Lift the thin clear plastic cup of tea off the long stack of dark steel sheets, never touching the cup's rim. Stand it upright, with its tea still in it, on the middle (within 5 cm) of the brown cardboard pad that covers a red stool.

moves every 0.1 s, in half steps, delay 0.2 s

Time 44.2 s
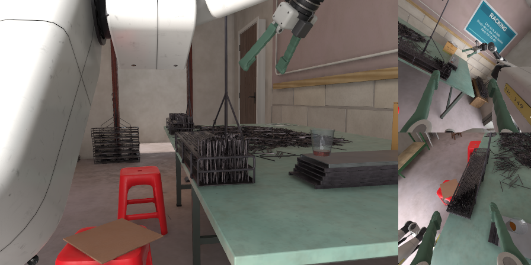C506 R541480458459573555581501558124e569439340 L391471447600507506509457410124e281519405

hold
R504504500500502500500
R512508501502506500500
R522516499502512502500
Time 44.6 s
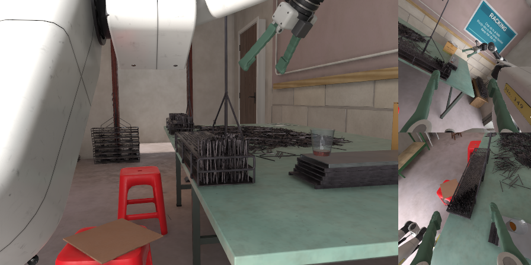C506 R541480458459573555581501558124e569439340 L391471447600507506509457410124e281519405

R530522500502518502500
R538528500504522502500
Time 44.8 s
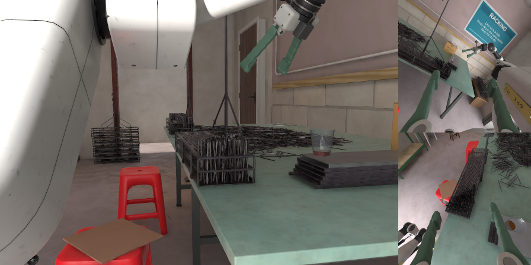C506 R543482458461573557583501556124e569439339 L391471447600507506509457410124e281519405

R546534500506526502500
R552540501506530500500
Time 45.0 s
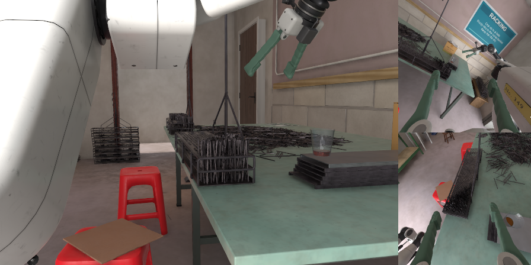C506 R545484458464572559586502551124e568441337 L391471447600507506509457410124e281519405

R558542499506532500500
R558544499506534500500e488534467
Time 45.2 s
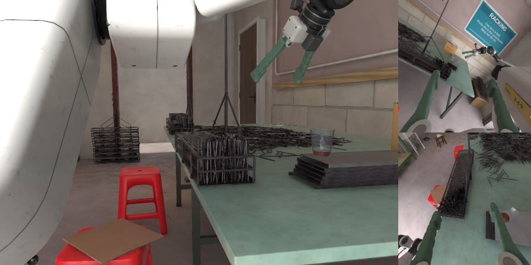C506 R550488458469570564590502543124e567444333 L391471447600507506509457410124e281519405

R558544499506534500500e489538471
R558544499508534500500
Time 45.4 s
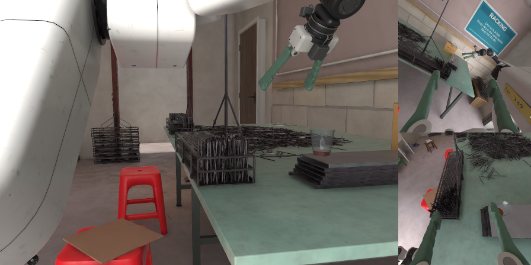C506 R556492458476569569595501531124e565446330 L391471447600507506509457410124e281519405

R560544499508534500500
R558544499506534498500
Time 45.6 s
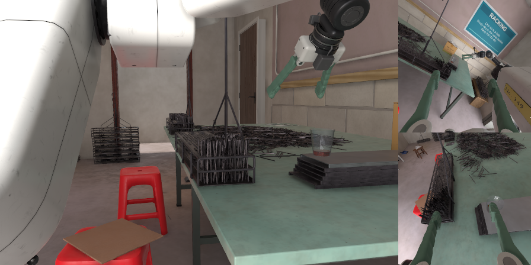C506 R565498458488566574599501516124e564451327 L391471447600507506509457410124e281519405

R556546501506534498500
R548548506506532498500e500536498
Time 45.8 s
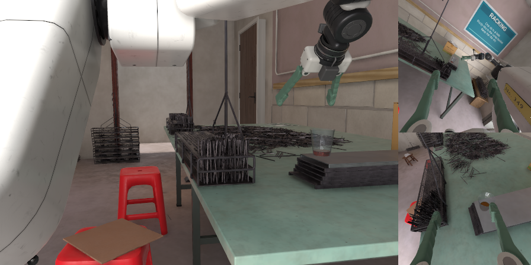C506 R571503458497564577600501503124e563454325 L391470447600507506509457410124e281519405

R540548510506530498500e504538504
R529544514504526498500e507534510
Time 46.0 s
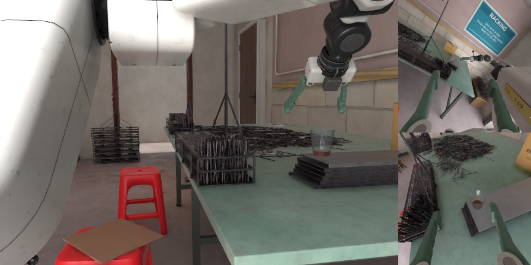C506 R577509458507562578600501490124e562457323 L391471447600507506509457410124e281519405

R521540513502522498500
R513534513502516498500
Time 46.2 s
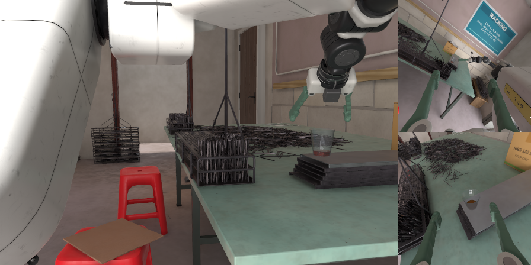C506 R581514460516560578598501479124e563462324 L391470447600507506509457410124e281519405

R507526510502512498500
R504514506
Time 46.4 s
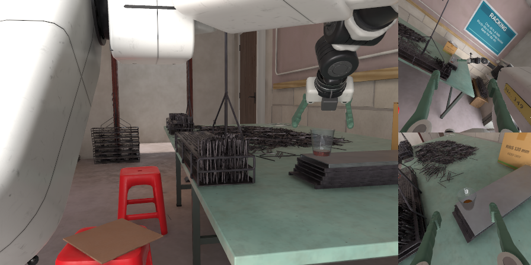C506 R583518461522560577596501472124e564465326 L391471447600507506509457410124e281520405

R502506502
R500502500500502500500
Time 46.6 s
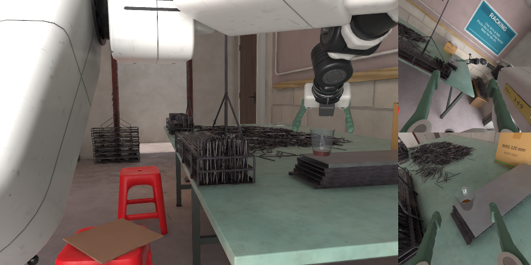C506 R584520462525559577595500469124e565466327 L391471447600507506509457410124e281519405

R500500498
hold
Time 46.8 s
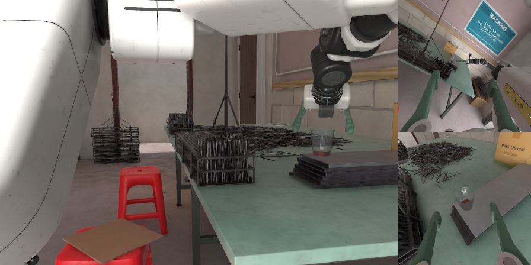C506 R584521463526559577595500468124e565467327 L391470447600507506509457410124e281519405

R504506506
R507514516
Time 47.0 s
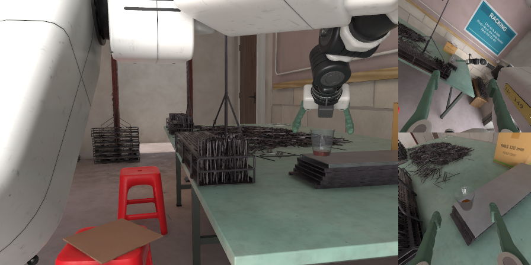C506 R584521462526559577595500467124e565467327 L391471447600507506509457410124e281520405

R513522527
R516528535
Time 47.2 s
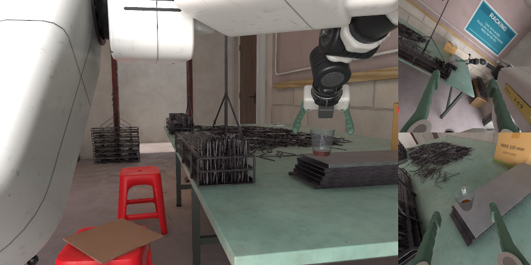C506 R584521463526559577595500467124e565467328 L391470447600507506509457410124e281520405

R520536541e520520541
R520538545500500498480e522524545
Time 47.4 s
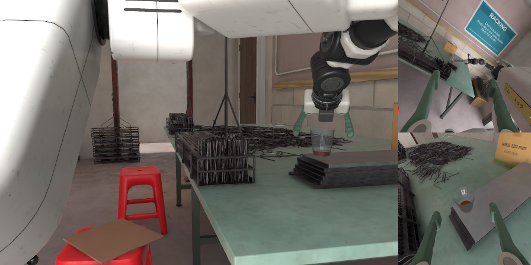C506 R586525467526559576595500467124e567467331 L391471447600507506509457410124e281520405

R518536545
R516532539500500500462
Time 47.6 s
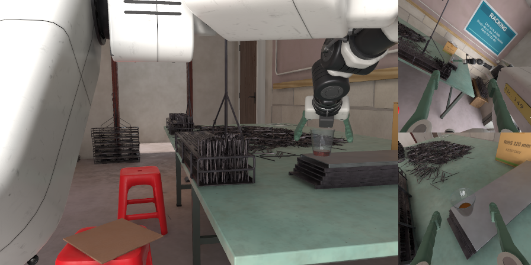C506 R588529472526559577595500468124e569469336 L391470447600507506509457410124e281519405

R512524531
R509518522500500500460
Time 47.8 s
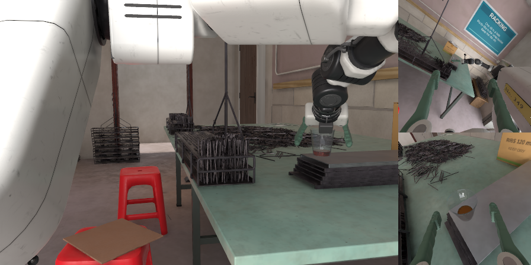C506 R590533477526559577595500468122e571471341 L391471447600507506509457410124e281520405

R505512514500500500460
R502506508500500500466
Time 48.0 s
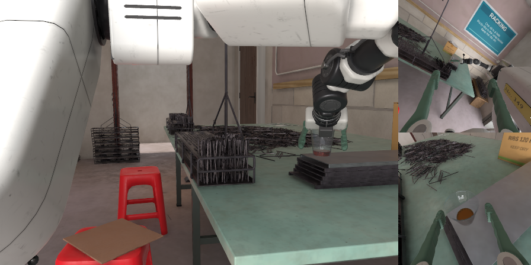C506 R591535480526559577595500468097e573472345 L391471447600507506509457410124e281520405

hold
hold
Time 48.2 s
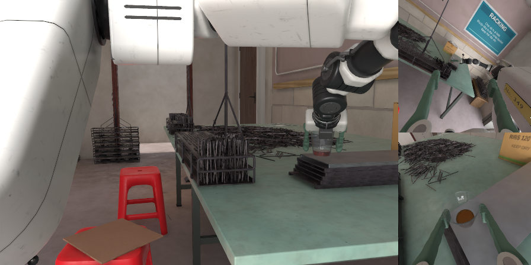C506 R592536481526559577595500468068e574472347 L391471447600507506509457410124e281520405

R500498500
R500490500
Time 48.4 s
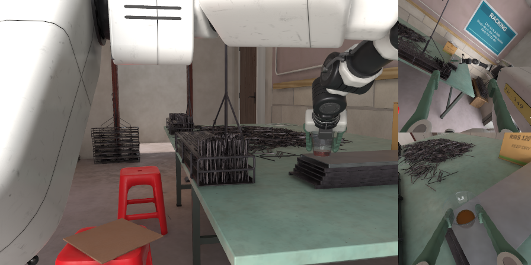C506 R592537481526559577595500468056e574472348 L391471447600507506509457410124e281520405

R500476500e498500496
R500462500e498500494
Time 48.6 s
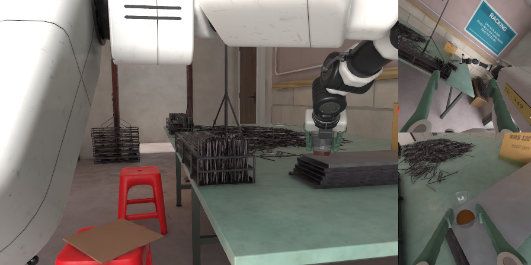C506 R592536481526559577595500468056e574472348 L391471447600507506509457410124e281520405

R500454500
R500456500
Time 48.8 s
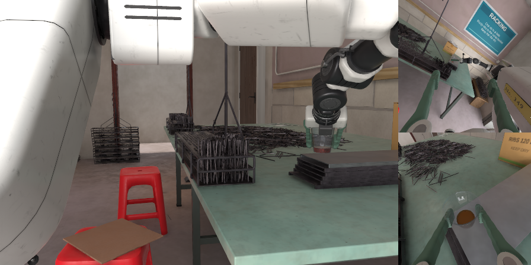C506 R592533481526559577595500468056e574472347 L391470447600507506509457410124e281519405

R500466500
R500482500
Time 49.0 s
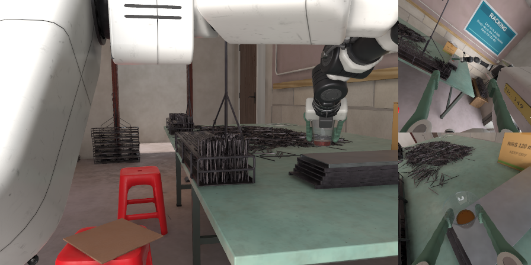C506 R592529481526559577595500468056e573471347 L391471447600507506509457410124e281519405

hold
hold
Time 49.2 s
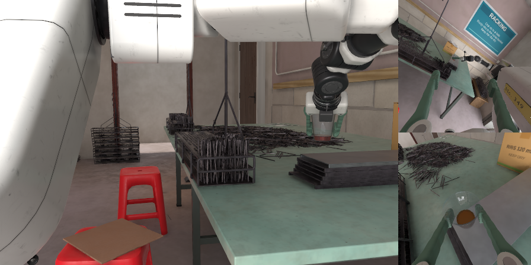C506 R592524481526559577595500468056e574469346 L391471447600507506509457410124e281519405

hold
R494488504
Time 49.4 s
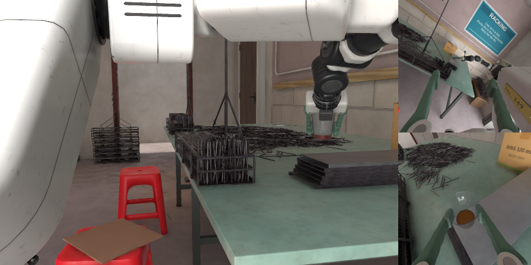C506 R592524481526559577595500468056e574469346 L391471447600507506509457410124e281519405

R488476505500498500500
R478466507500496500500e504500504
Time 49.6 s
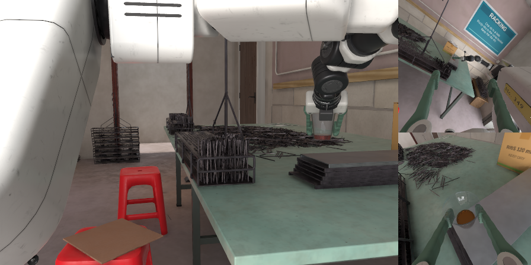C506 R592524481526559577595500468056e574469346 L391471447600507506509457410124e281519405

R469458510500494500500
R457448518500490500500
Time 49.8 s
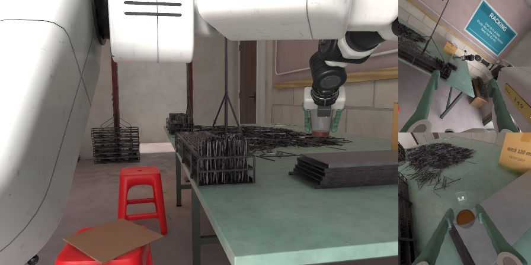C506 R590521482525559577595500469056e574468347 L391471447600507506509457410124e281519405

R443444523500488500500
R429442526500486500500e512490533
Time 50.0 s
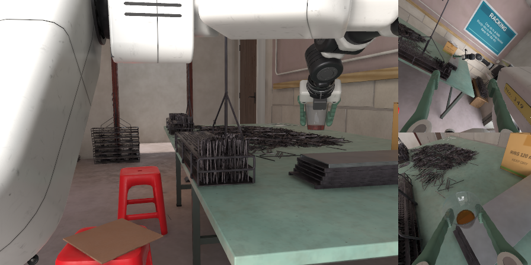C506 R586516483523559578596500471056e574468347 L391470447600507506509457410124e281519405

R414444530500482500500e510494539
R406454535500478500500e512488545
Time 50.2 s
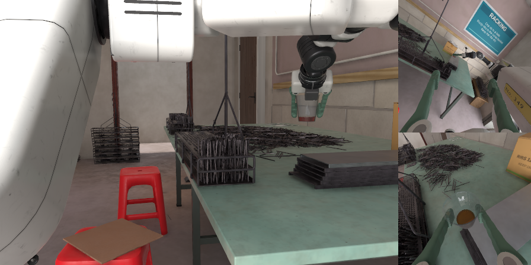C506 R579509486519559579597500476056e575466350 L391471447600507506509457410124e281519405

R400466537500476500500e511492551
R398470539500476500500
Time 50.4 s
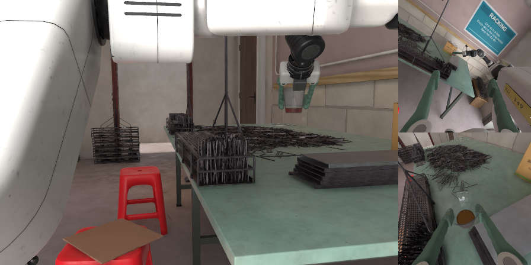C506 R572504488515558580598500481056e576465354 L391471447600507506509457410124e281520405

R396482537500476500500
R396486539500476500500
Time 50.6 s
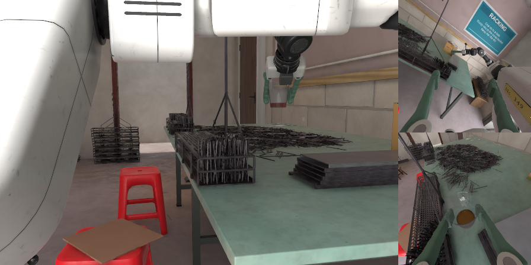C506 R558500493506559581600500493056e577464360 L391471447600507506509457410124e281519405

R396490539500480500500
R394496539500484502500
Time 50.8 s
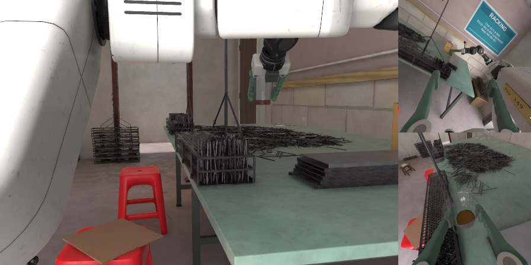C506 R549498496501559581600499499056e578463366 L391470447600507506509457410124e281520405

R394498541500486500500
R396500541500488500500
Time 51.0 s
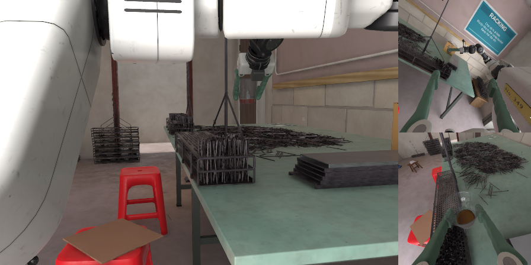C506 R534497502493559581600499509056e579461375 L391470447600507506509457410124e281520405

R398502541500492500500
R398506541500494500500
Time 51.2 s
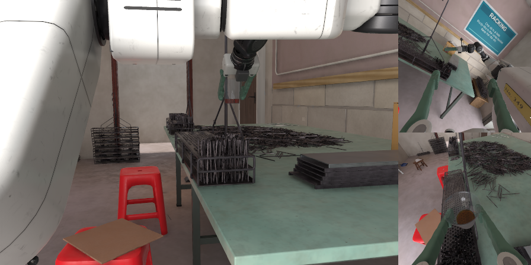C506 R523497506489559580599499514056e579460385 L391471447600507506509457410124e281520405

R398508541e468488615
R398510541500498500500e460486614 Le500500498
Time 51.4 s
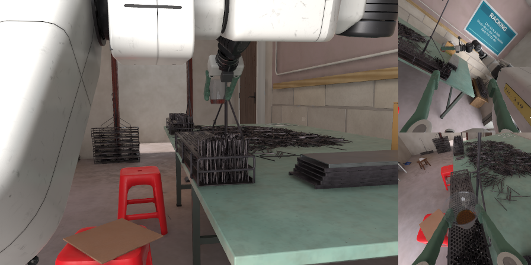C506 R511497510487559580599499516056e577459397 L391470447600507506509457410124e281520405

R400514541500498500500e450490616
R402520541e440490611
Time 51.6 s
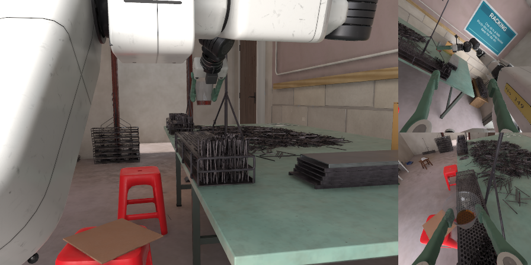C506 R503498514486559580598500517056e574458410 L391470447600507506509457410124e281519404

R400524541500502500500e428494612
R404534537e423500602
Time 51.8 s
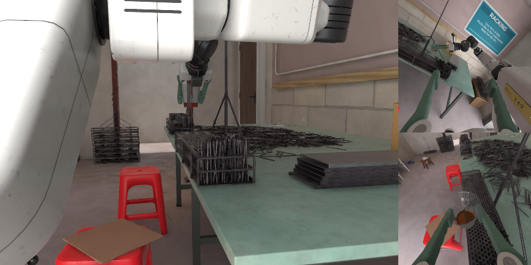C506 R489500519485559579598500518056e568457423 L391471447600507506509457410124e281520405

R406546533500504500500
R412556532502506500500
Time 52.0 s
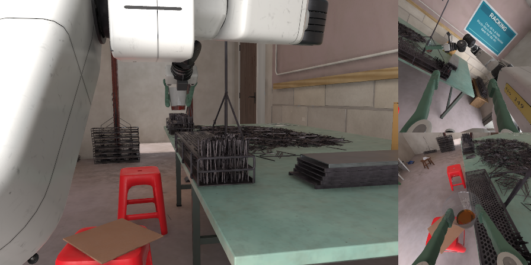C506 R477503524486559579598500518056e560456435 L391470447600507506509457410124e281519404

R416562530502506500500
R423572524500506500500
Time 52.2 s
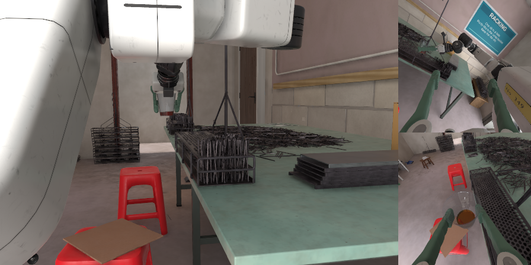C506 R467509527487559580599500516056e551457446 L391471447600507506509457410124e281519404

R427578520500506500500e419536556
R433584519500506500500e424542544
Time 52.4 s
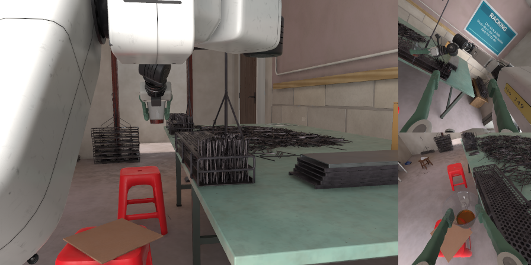C506 R458516531489559580599499513056e541460454 L391471447600507506509457410124e281519404

R439586517502508500500e426548536
R445590513502510500500e430552530
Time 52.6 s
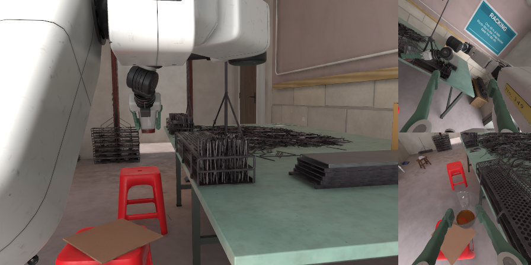C506 R452523532491559580599499512056e532464461 L391471447600507506509457410124e281519405

R449596509500508500500e433556521
R452598508500508502500e437554513
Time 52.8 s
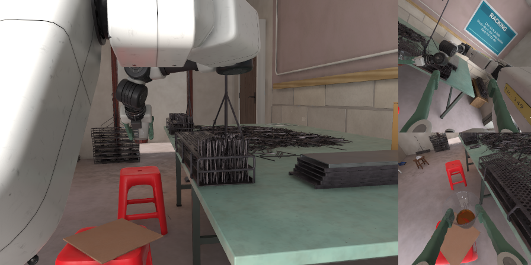C506 R445533534494559581600499508056e523469465 L391470447600507506509457410124e281519405

R456600508500508502500e439550509
R458600506500508500500e433546509
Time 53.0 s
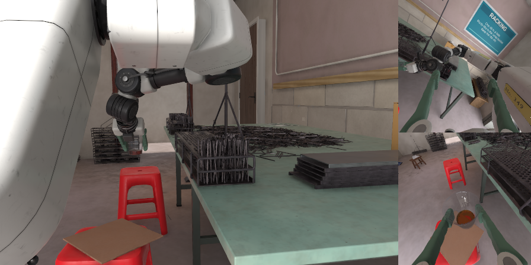C506 R438546536497559581600499504056e515475468 L391471447600507506509457410124e281520405

R458600506500508500500e430544506
R458600508500508500500e428544500
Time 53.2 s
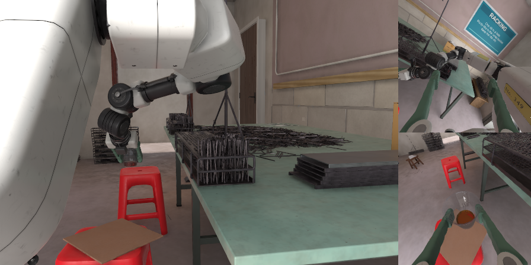C506 R433557537500559581600500500056e508481469 L391471447600507506509457410124e281519405

R462600508500508500500e424544496
R464600506500506502500
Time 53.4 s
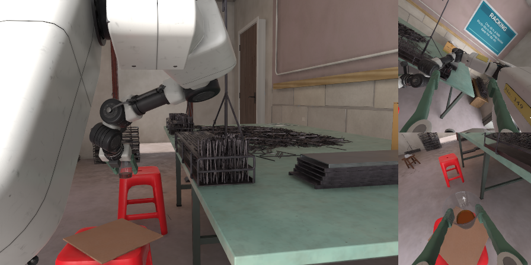C506 R429566537502559581600499498056e499486469 L391471447600507506509457410124e281520405

R464600506500506502500
R468590508500504500500
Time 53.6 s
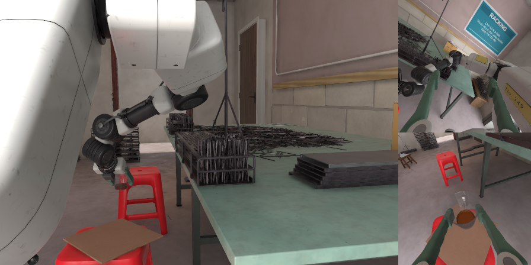C506 R423580538506559581600499494056e490492469 L391471447600507506509457410124e281519405

R474582507500502500500
R482568505500502502500
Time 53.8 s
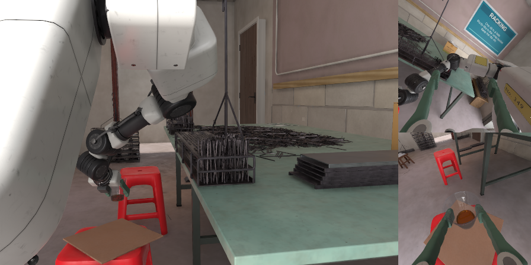C506 R420588539507559581600500492056e482497467 L391471447600507506509457410124e281519405

R488556503
R492542504500500500500
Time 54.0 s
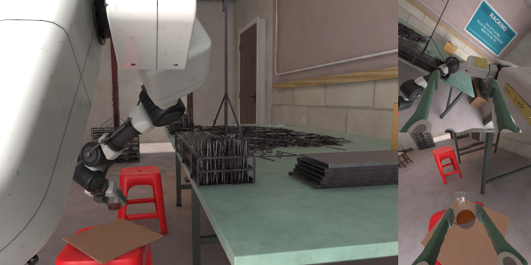C506 R416599539508559581600499490056e474502464 L391471447600507506509457410124e281519405

R494528502
R498514502
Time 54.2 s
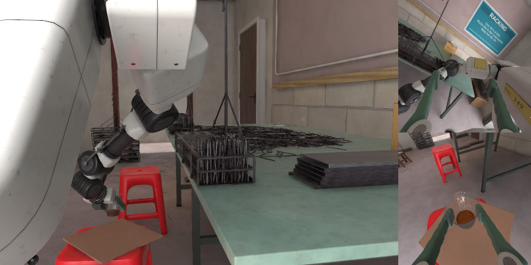C506 R415605540509559581599500490056e469506462 L391471447600507506509457410124e281519405

hold
R500500500
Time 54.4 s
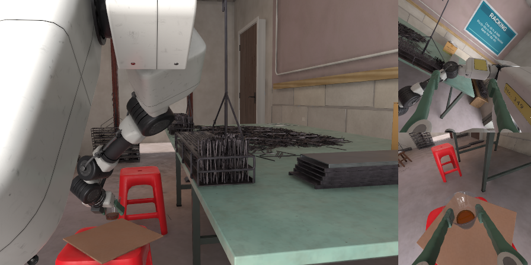C506 R414607540509558581599500490056e466508460 L391471447600507506509457410124e281519405

hold
R500502500
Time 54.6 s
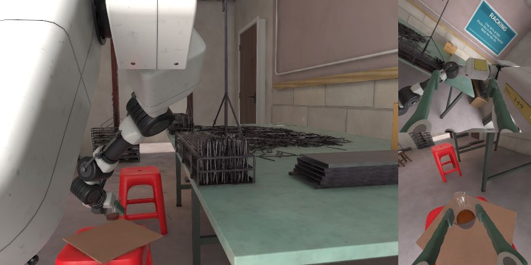C506 R414607540509558581599500490056e466508460 L391471447600507506509457410124e281519405

R500510500
R500522500
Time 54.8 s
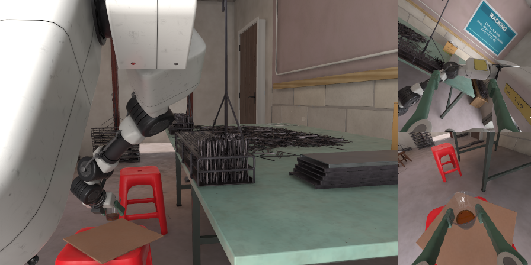C506 R414607540509559581599500490056e466508460 L391471447600507506509457410124e281519405

R498534502
R498544502
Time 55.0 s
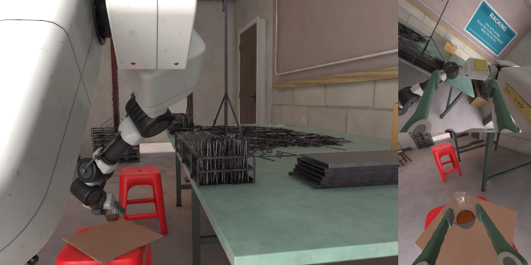C506 R414608540509559581599500490056e465509460 L391471447600507506509457410124e281519405

R498546500
R498542500
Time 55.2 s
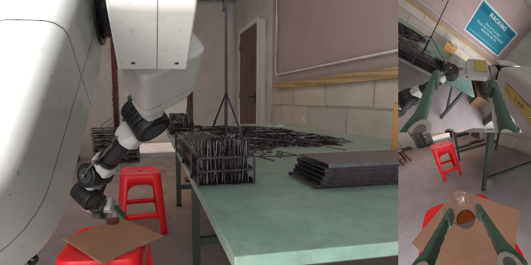C506 R414613540509559581599500490056e463511458 L391471447600507506509457410124e281519405

R500534500
R500528500
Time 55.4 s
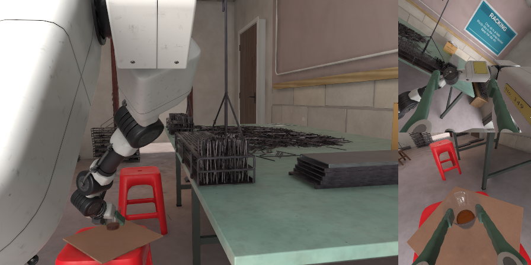C506 R414618540509559581599500490056e459515454 L391471447600507506509457410124e281519405

R500522500
R498514498500500500540
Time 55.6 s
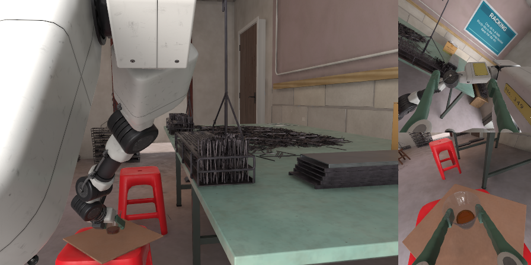C506 R414622540509559581599499490056e456518450 L391471447600507506509457410124e281519405

R500510500500500500540
R500506500500500500540
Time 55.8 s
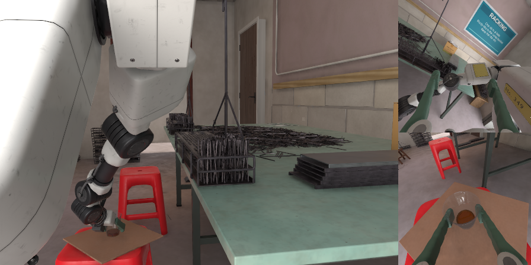C506 R414624540509559581599499490056e453521447 L391471447600507506509457410124e281519405

R500504498500500500540
R500502500500500500540
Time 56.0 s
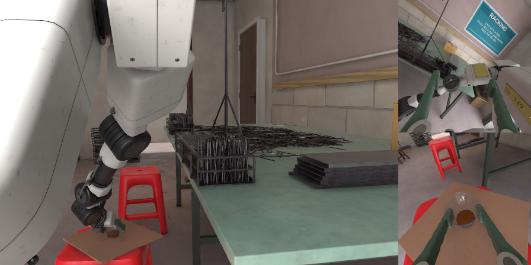C506 R414625540509559581599500490062e452522446 L391471447600507506509457410124e281519405

R500500500500500500540
R500500500500500500528
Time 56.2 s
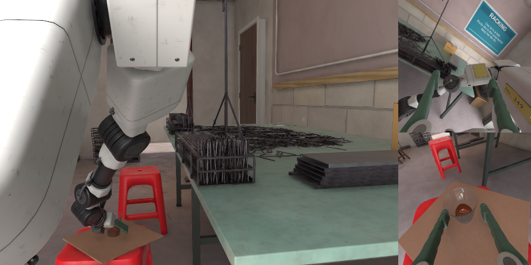C506 R414625540509559581599500490089e451522445 L391471447600507506509457410124e281519405

hold
hold
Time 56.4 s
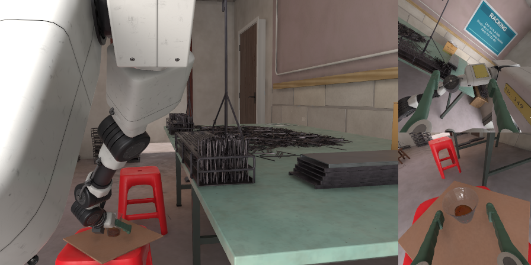C506 R414625540509559581599500490117e451522445 L391471447600507506509457410124e281519405

hold
R501490490
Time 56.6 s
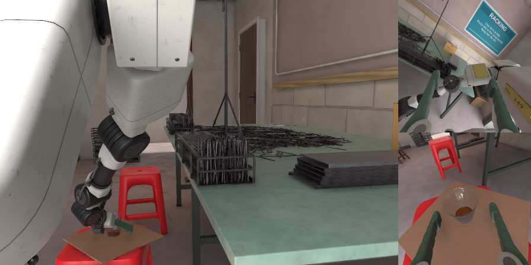C506 R414625540509559581599500490124e451522445 L391471447600507506509457410124e281519405

R497478478
R496466466e542460546
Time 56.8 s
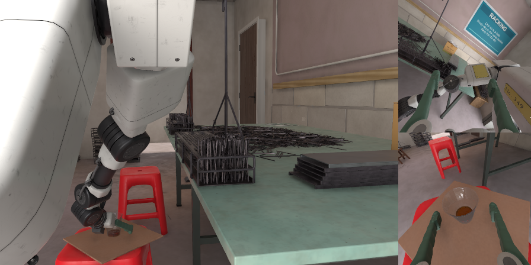C506 R414625540509559581599500490124e451522445 L391471447600507506509457410124e281519405

R490458453500498500500
R485446447500496500500
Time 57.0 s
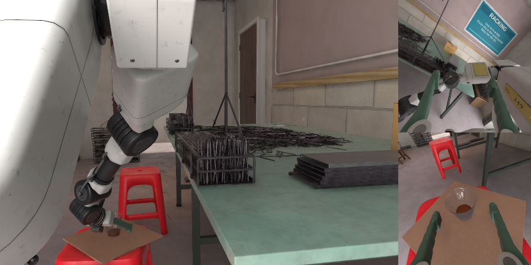C506 R413622537509559581599500490124e456519449 L391471447600507506509457410124e281520405

R477436445500496500500
R472436453500494500500
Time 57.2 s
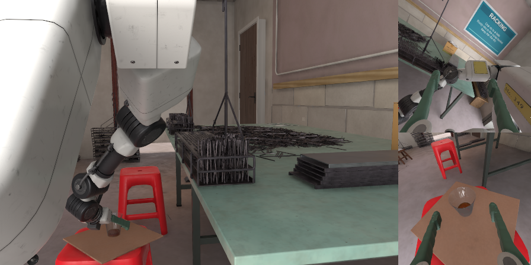C506 R412617531507558581600500491124e461515455 L391471447600507506509457410124e281519405

R472444463500492500500
R475458475500494500500
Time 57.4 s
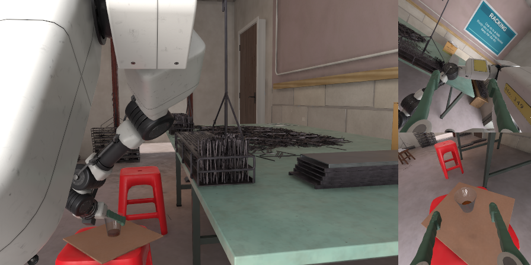C506 R410610525506558581600500493124e466510459 L391471447600507506509457410124e281520405

R479470485500496500500
R488484491
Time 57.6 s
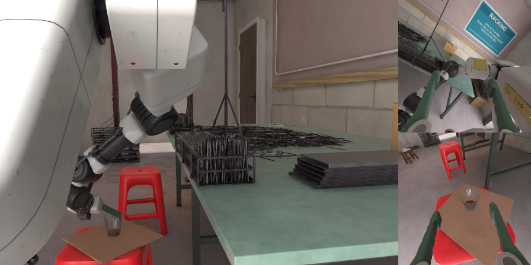C506 R407604521503558581600500496124e469508461 L391471447600507506509457410124e281520405

R498494498500498498500
hold
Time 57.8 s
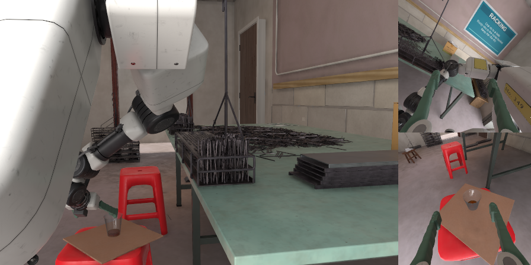C506 R405601520502559581600500498124e469507462 L391471447600507506509457410124e281520405

R500502500500500500500
hold
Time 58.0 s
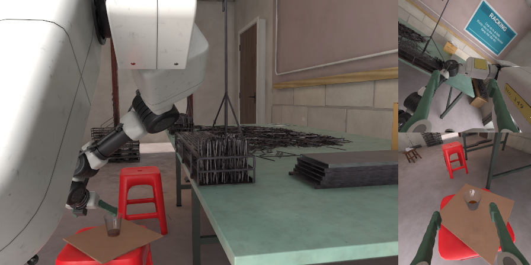C506 R405601520502559581600500498124e470506462 L391471447600507506509457410124e281519405

hold
hold
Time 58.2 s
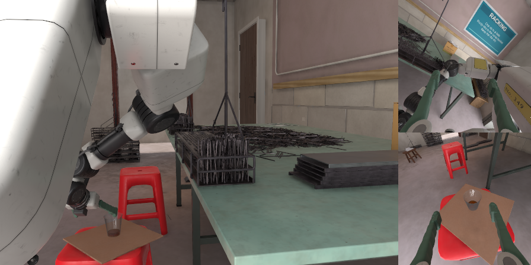C506 R405601520502558581600499498124e469506462 L391471447600507506509457410124e281519405

hold
hold
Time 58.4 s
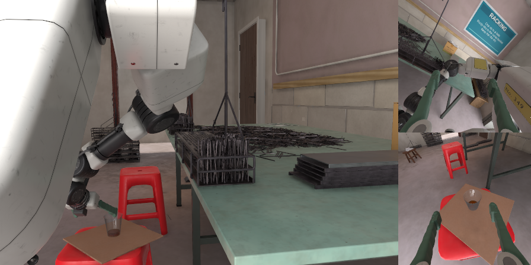C506 R405601520502558581600500498124e469506462 L391471447600507506509457410124e281519405

hold
hold
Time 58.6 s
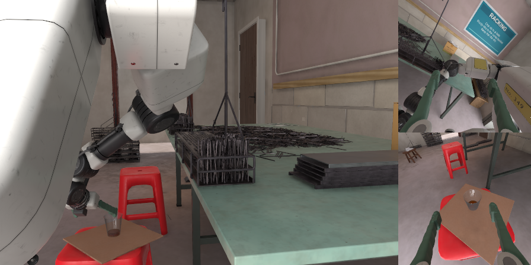C506 R405601520502559581600500498124e469506462 L391471447600507506509457410124e281519405

hold
hold
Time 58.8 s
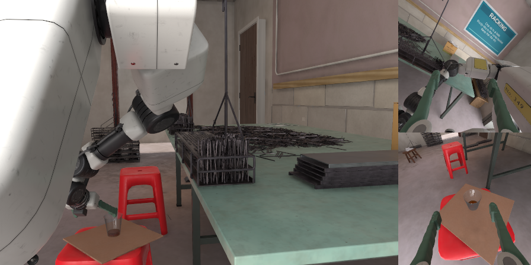C506 R405601520502559581600500498124e469506462 L391471447600507506509457410124e281519405

hold
hold
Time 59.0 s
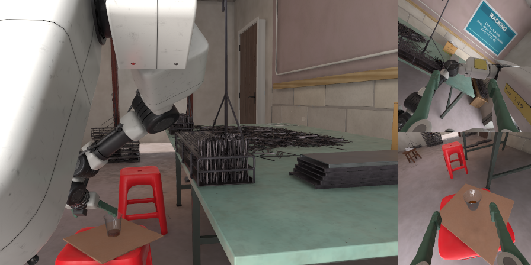C506 R405601520502559581600500498124e469506462 L391471447600507506509457410124e281519405

hold
hold
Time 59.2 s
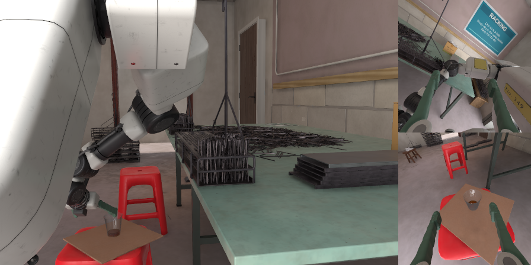C506 R405601520502559581600500498124e469506462 L391471447600507506509457410124e281519405

done
